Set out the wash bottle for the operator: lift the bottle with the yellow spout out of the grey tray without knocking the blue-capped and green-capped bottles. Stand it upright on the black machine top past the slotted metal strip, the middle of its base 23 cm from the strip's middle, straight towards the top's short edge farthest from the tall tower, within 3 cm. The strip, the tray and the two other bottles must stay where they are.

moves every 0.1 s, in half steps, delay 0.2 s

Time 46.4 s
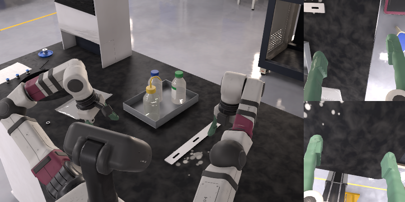C534 R553684462500600500573500432100e541648406 L457673464530595510460522411100e387647459

hold
R506496502504500501500 L504502512499496497500
R516490508511502504500 L510504533498490493500
R529484514520504505500 L516508558498482489500
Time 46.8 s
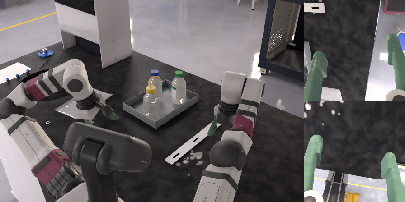C534 R553684462500600500573500432100e541648406 L457673464530595510460522411100e387647459

R538480517527504507500 L523510580499474485500e517550542
R546476514532504507500 L530512593498470482500e529566552
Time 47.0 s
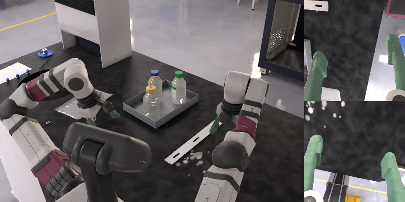C534 R555683462499600504573504432100e543648405 L458673467532594510463522410100e388649461

R551472507532504505500 L530512597498468480500e535564552
R550472496532504505500 L531512595498466482500e536560542
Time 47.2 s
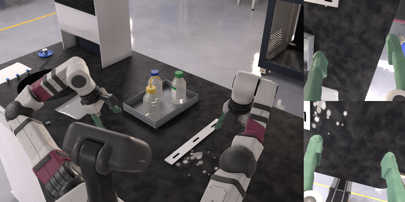C534 R560680465496598517571515432100e548652404 L461675478538592513477523406100e389655466

R549472487533504503500 L529512594498466482500e540552537
R547472480532504500500 L531510593500466483500
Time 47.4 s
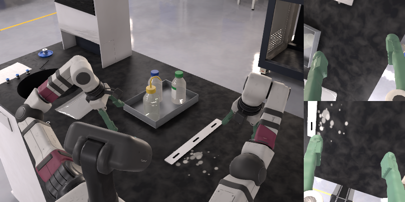C534 R566677465495595529570524433100e554656401 L464677489542589516490522403100e393662472

R546472471532502500500 L531510593500466483500
R543476462531500496500 L531510595500466483500
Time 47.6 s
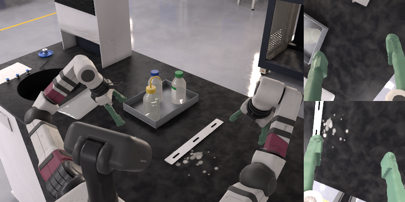C534 R571674463495591541569533435100e560661397 L467678499546587520503521402100e398668476

R536480449530500493500 L533512596499466485500
R525486434529496489500 L533512594496464486500
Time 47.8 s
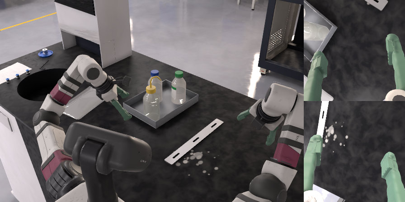C534 R575671461496587550568539438100e565665393 L470679507548585523513519403100e403673480

R510496421526492486500 L532510591496464486500
R492510417520490486500 L530510591498464487500
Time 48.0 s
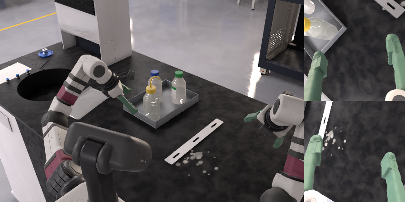C534 R579668454499579562570544444100e571671386 L475681520550582529530515406100e409677482

R477520420512486485500 L530510591500464487500
R472522433505488487500 L531510589500464487500
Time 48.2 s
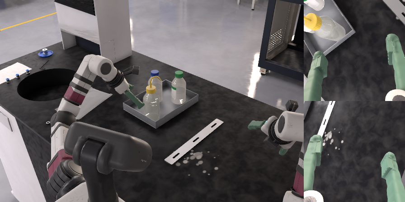C534 R580669445502572569575545451100e576678378 L478683530549580533543511410100e416679485

R477518456501490492500 L529510588500464487500
R486512478499494496500 L528510586500464487500
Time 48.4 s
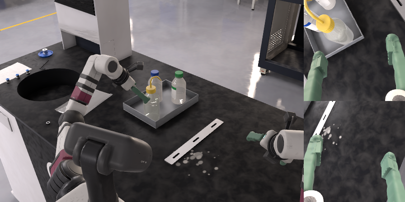C534 R578670438503569572579543455100e580683369 L481684537549579537551509415100e422680486

L527510581499464489500
R500500500 L521508562501470492500
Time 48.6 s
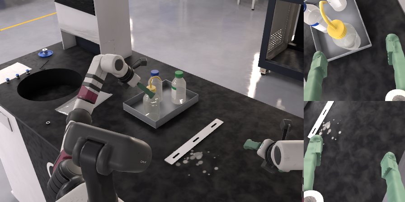C534 R575672432504569573582540458100e581686363 L484685546547577543562505422100e429679487

R500500500 L515504541504480495500
L507500523505488498500
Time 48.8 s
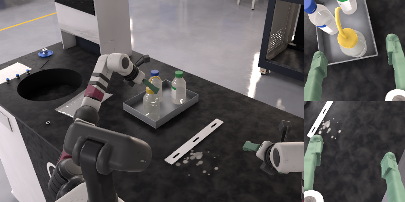C534 R574673432504569573582539459100e582686362 L488687557543576548574500433100e435677487

R499498497500498500500
L497496501503498499500
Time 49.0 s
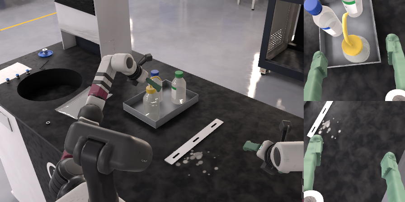C534 R575673432503569572582539459100e581686362 L490688561541575551578500437100e439675487

R498500499
hold
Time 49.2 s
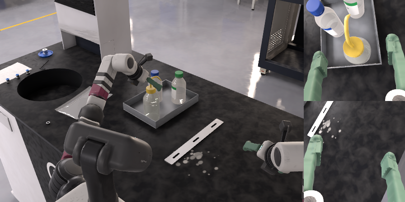C534 R575673431503569572583539460100e582686362 L490687561541575552579500438100e440675487

hold
L503516510
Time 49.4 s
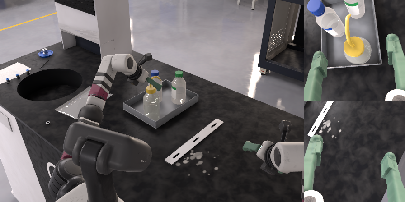C534 R574673431503569573583539460100e582686362 L490687561541574553579500438100e440675487

L507532517
L510538520
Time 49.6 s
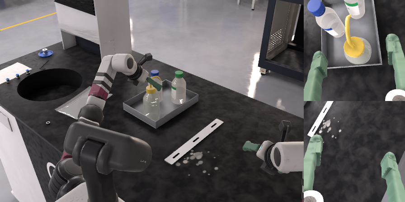C534 R574673432503569572583539460100e582686362 L490688562541574553579500439100e440675487

L511538518500500500460
L508532513500500500460
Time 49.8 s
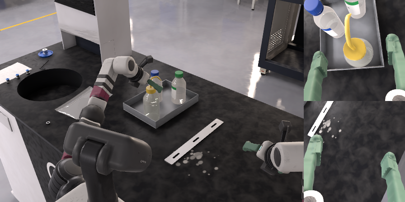C534 R574673431503569573583539460100e582686362 L491692564541574553579500438100e441676487

L503522510500500500460
L501510504501498498460
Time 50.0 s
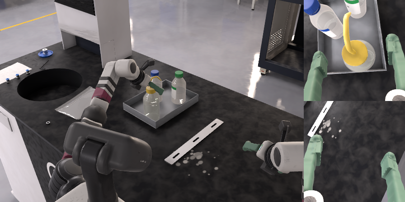C534 R574673432503569572583539460100e582686362 L492696566541575552579500438100e442676487

hold
L501498498500500500500
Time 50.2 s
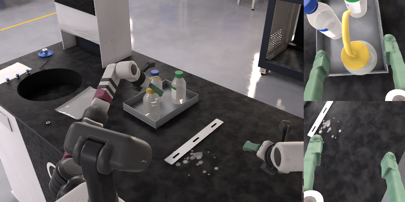C534 R574673432503569572583539460100e582686362 L492698566541575552579500438092e443676487

L500500500500500500460
L500500500500500500464
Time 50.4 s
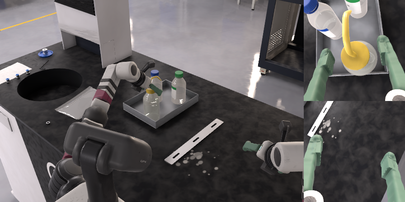C534 R574673432503569572583539460100e582686362 L492698567541574553579500439070e443677487

hold
hold
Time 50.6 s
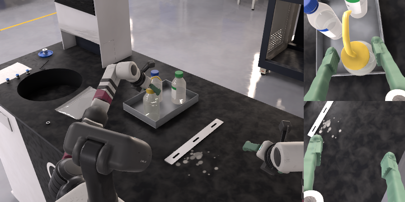C534 R574673432503569572583539460100e582686362 L492698567541574553579500439052e443676487

hold
hold
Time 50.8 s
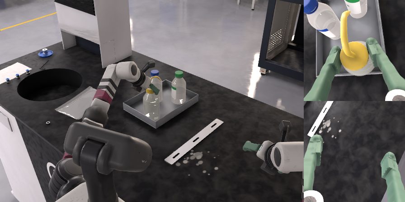C534 R574673432503569572583539460100e581686362 L492698567541574553579500439041e443676487

hold
hold
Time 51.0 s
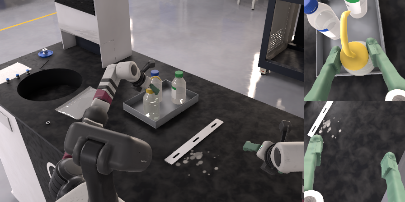C534 R574673432503569572583539460100e582686362 L492698567541574553579500439040e443676487

L500484500500494500500
L499464502500488500500
L501436503502482501500
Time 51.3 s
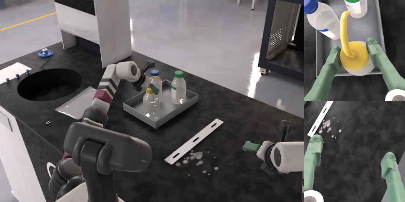C534 R574673432503569572583539460100e582686362 L492698567541574553579500439040e443676487

L503414497503478499500
L519406481503482499500
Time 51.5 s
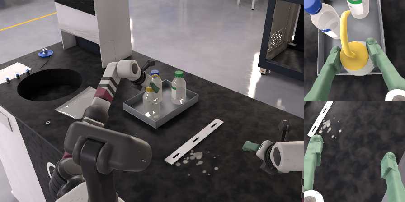C534 R574673432503569572583539460100e582686362 L492695567539574554582500442040e444674487

L538412464
L562436449500502500500
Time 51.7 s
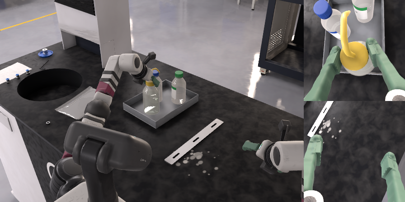C534 R574673432503569572583539460100e582686362 L492687568534574558586500449040e447668486

L581462441500510500500
L588482439500516500500
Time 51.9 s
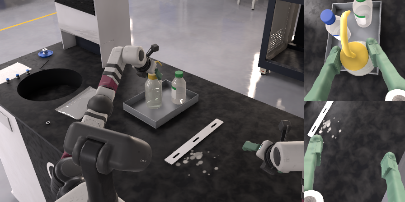C534 R574673432503569572583539460100e581686362 L496677564532574559588500453040e450663485

L589492437500520500500
L588500435498522499500
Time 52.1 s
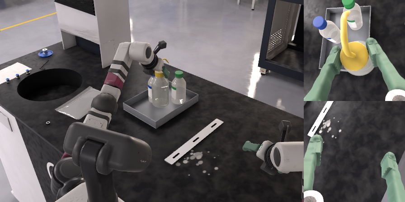C534 R574673432503569572583539460100e582686362 L505673557533574558587500450040e455662484

L587504432498522499500
R499498497 L585506432501522498500
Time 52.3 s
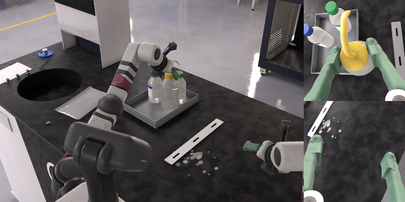C534 R574673432503569572583539460100e582686362 L512672552536574556584500445040e459663483

L583508429501522498500
L582512429500522500500
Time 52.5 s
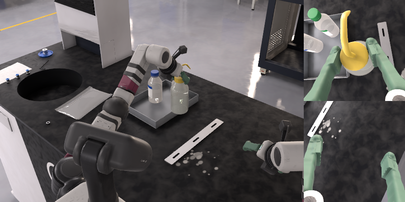C534 R574673432503569572583539460100e582686362 L525673544542575552578500437040e464665481

L580514428500522500500
L578516425500522500500
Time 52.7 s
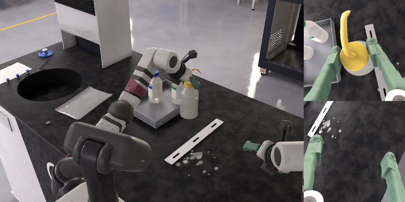C534 R574673432503569572583539460100e581686362 L532674538545574549574500432040e468667479

L577516425500522500500
L573516423500520500500
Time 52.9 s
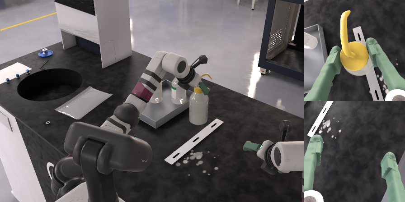C534 R575673432503569572583539460100e581686362 L543676528550574544566500425040e473669477

L571520421500520500500
L570522420500522500500
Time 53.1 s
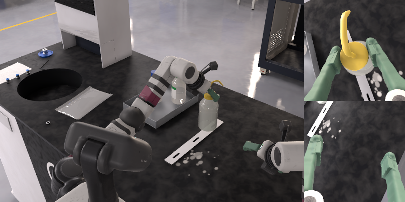C534 R575673432503569572583539460100e581686362 L552678520553574540560500420040e478671474

L568524420498522499500
L566526419498520499500
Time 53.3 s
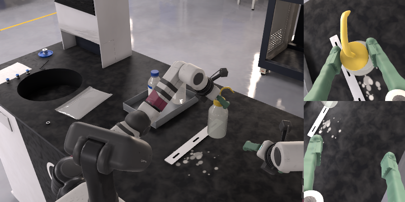C534 R575673432503569572583539460100e581686362 L560681511556574536554500416040e482672471

L561530421501520498500
L551530431501518498500
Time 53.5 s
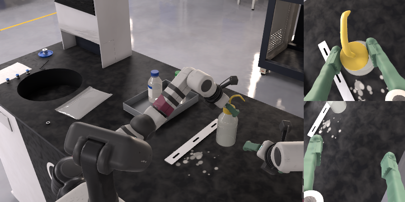C534 R575673432503569572583539460100e582686362 L568684503559575531547500412040e486674467

L540528444500514500500
L526522460500510500500
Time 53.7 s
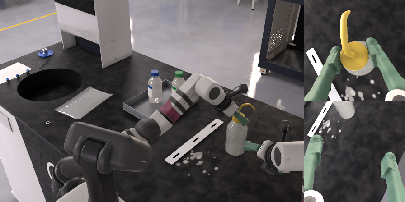C534 R575673432503569572583539460100e582686362 L575688494561574527540500408040e490675464

L515516474500508500500
L506506487
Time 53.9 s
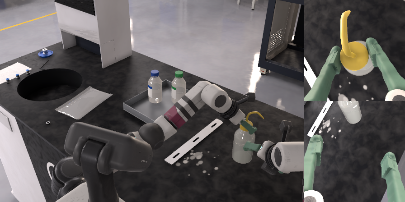C534 R575673432503569572583539460100e582686362 L579690489563574524536500407040e493677460

L499500496
hold
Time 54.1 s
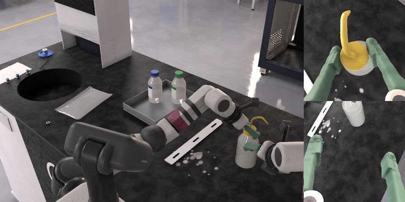C534 R575673432503569572583539460100e582686362 L582693485564574521532500405040e494678459

hold
hold
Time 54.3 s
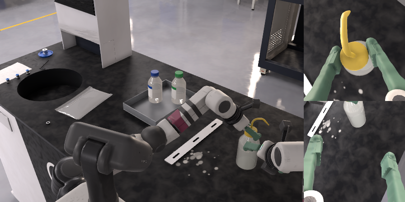C534 R575673432503569572583539460100e582686362 L582694484564574521531500405040e494678459

hold
hold
L496496499
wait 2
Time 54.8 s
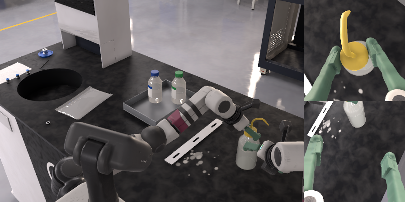C534 R575673432503569572583539460100e581686362 L582694484564574521531500405040e494678459

hold
L499506497
L501516498
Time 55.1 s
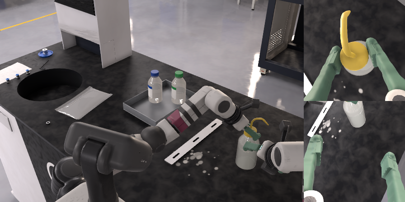C534 R575673432503569572583539460100e582686362 L582694484564574521531500405040e494678459

L501520498
L501516498
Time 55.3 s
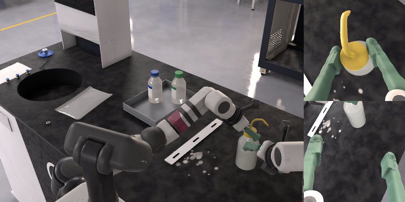C534 R575673432503569572583539460100e582686362 L582695484564574521531500405040e494679459

L499512497
L498508499
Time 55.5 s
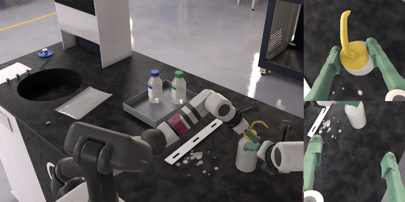C534 R575673432503569572583539460100e582686362 L582697484564574521531500405040e494681459

hold
hold
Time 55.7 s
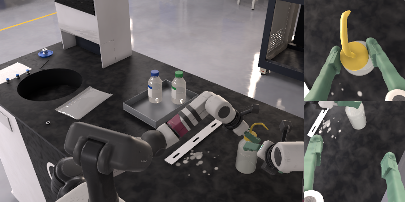C534 R575673432503569572583539460100e582686362 L582699484564574521531500405040e494682459

hold
hold
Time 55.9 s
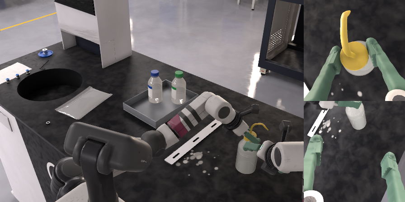C534 R575673432503569572583539460100e582686362 L582699484564574521531500405040e494682459

L500500500500500500540
L499500497500500500540
L499500497500500500540
L500500500500500500540
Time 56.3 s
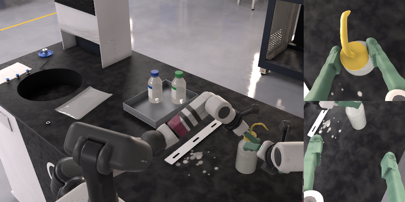C534 R575673432503569572583539460100e582686362 L582699484564574521531500405040e494682459

L500500500500500500540
L500500500500500500540
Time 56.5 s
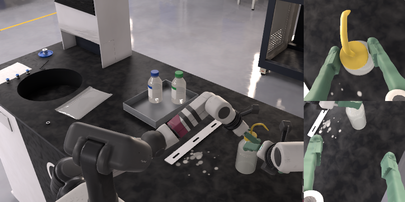C534 R574673432503569572583539460100e582686362 L582699484564574521531500405048e494682459

L500502500500500500534
L498500499
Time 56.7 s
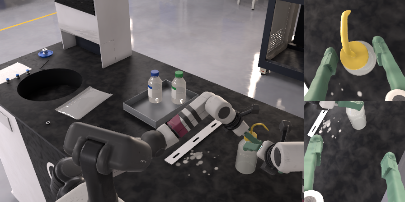C534 R574673432503569572583539460100e581686362 L582699484564574521531500405066e494682459

hold
hold
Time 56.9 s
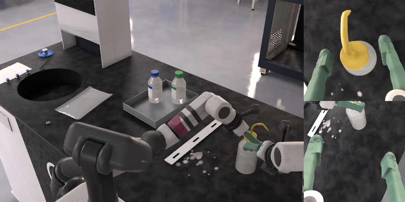C534 R574673432503569572583539460100e582686362 L582699484564574521531500405084e494682459

hold
hold
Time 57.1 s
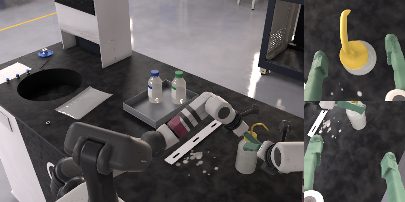C534 R574673432503569572583539460100e582686362 L582699484564574521531500405097e494683459

L496492499
L491478497502500501500
L482458492505498504500
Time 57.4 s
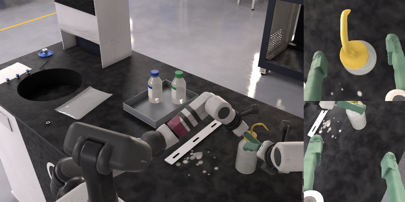C534 R574673432503569572583539460100e582686362 L582699484564574521531500405100e494683459

L473436486507496504500
L465424484507498504500
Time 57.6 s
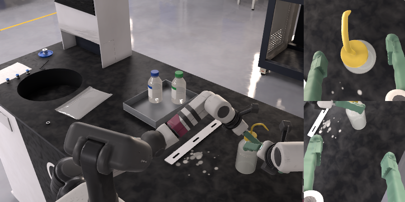C534 R575673432503569572583539460100e582686362 L581697484563574522531501405100e493682459

L462424483507498504500
L467434485506498502500
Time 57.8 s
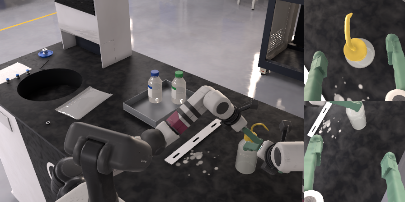C534 R575673432503569572583539460100e582686362 L579690482562575525533504406100e493680459

L476454490504498501500
L486474493
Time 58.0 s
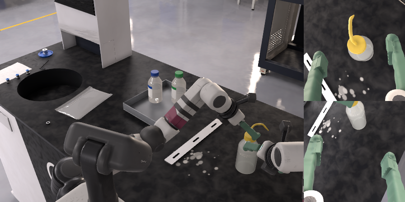C534 R574673431503569573583539460100e582686362 L574682480561575527533507406100e493677460

L494490498
hold
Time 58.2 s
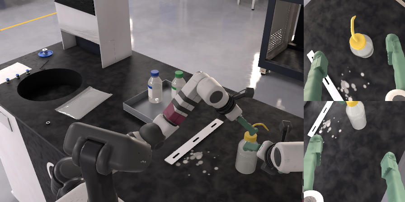C534 R574673431503569573583539460100e582686362 L571676479561574529534508406100e493675460

L500500500
hold
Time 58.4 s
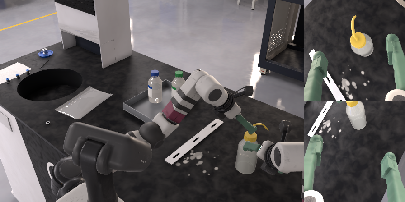C534 R574673432503569572583539460100e582686362 L571675479560574529534509406100e493675460

hold
hold
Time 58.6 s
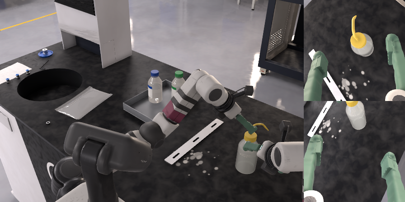C534 R575673432503569572583539460100e582686362 L571675479560574529534509406100e493674460

hold
hold
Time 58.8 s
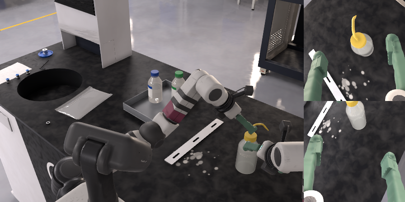C534 R574673432503569572583539460100e582686362 L571675479560574529534509406100e493674460

hold
hold
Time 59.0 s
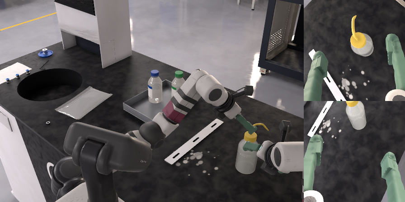C534 R574673432503569572583539460100e581686362 L571675479560574529534509406100e493674460

hold
hold
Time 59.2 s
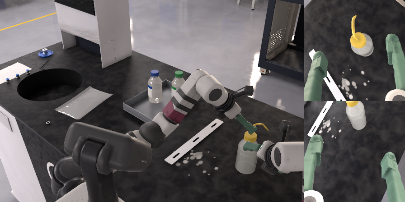C534 R574673432503569572583539460100e582686362 L571675479560574529534509406100e493674460

done
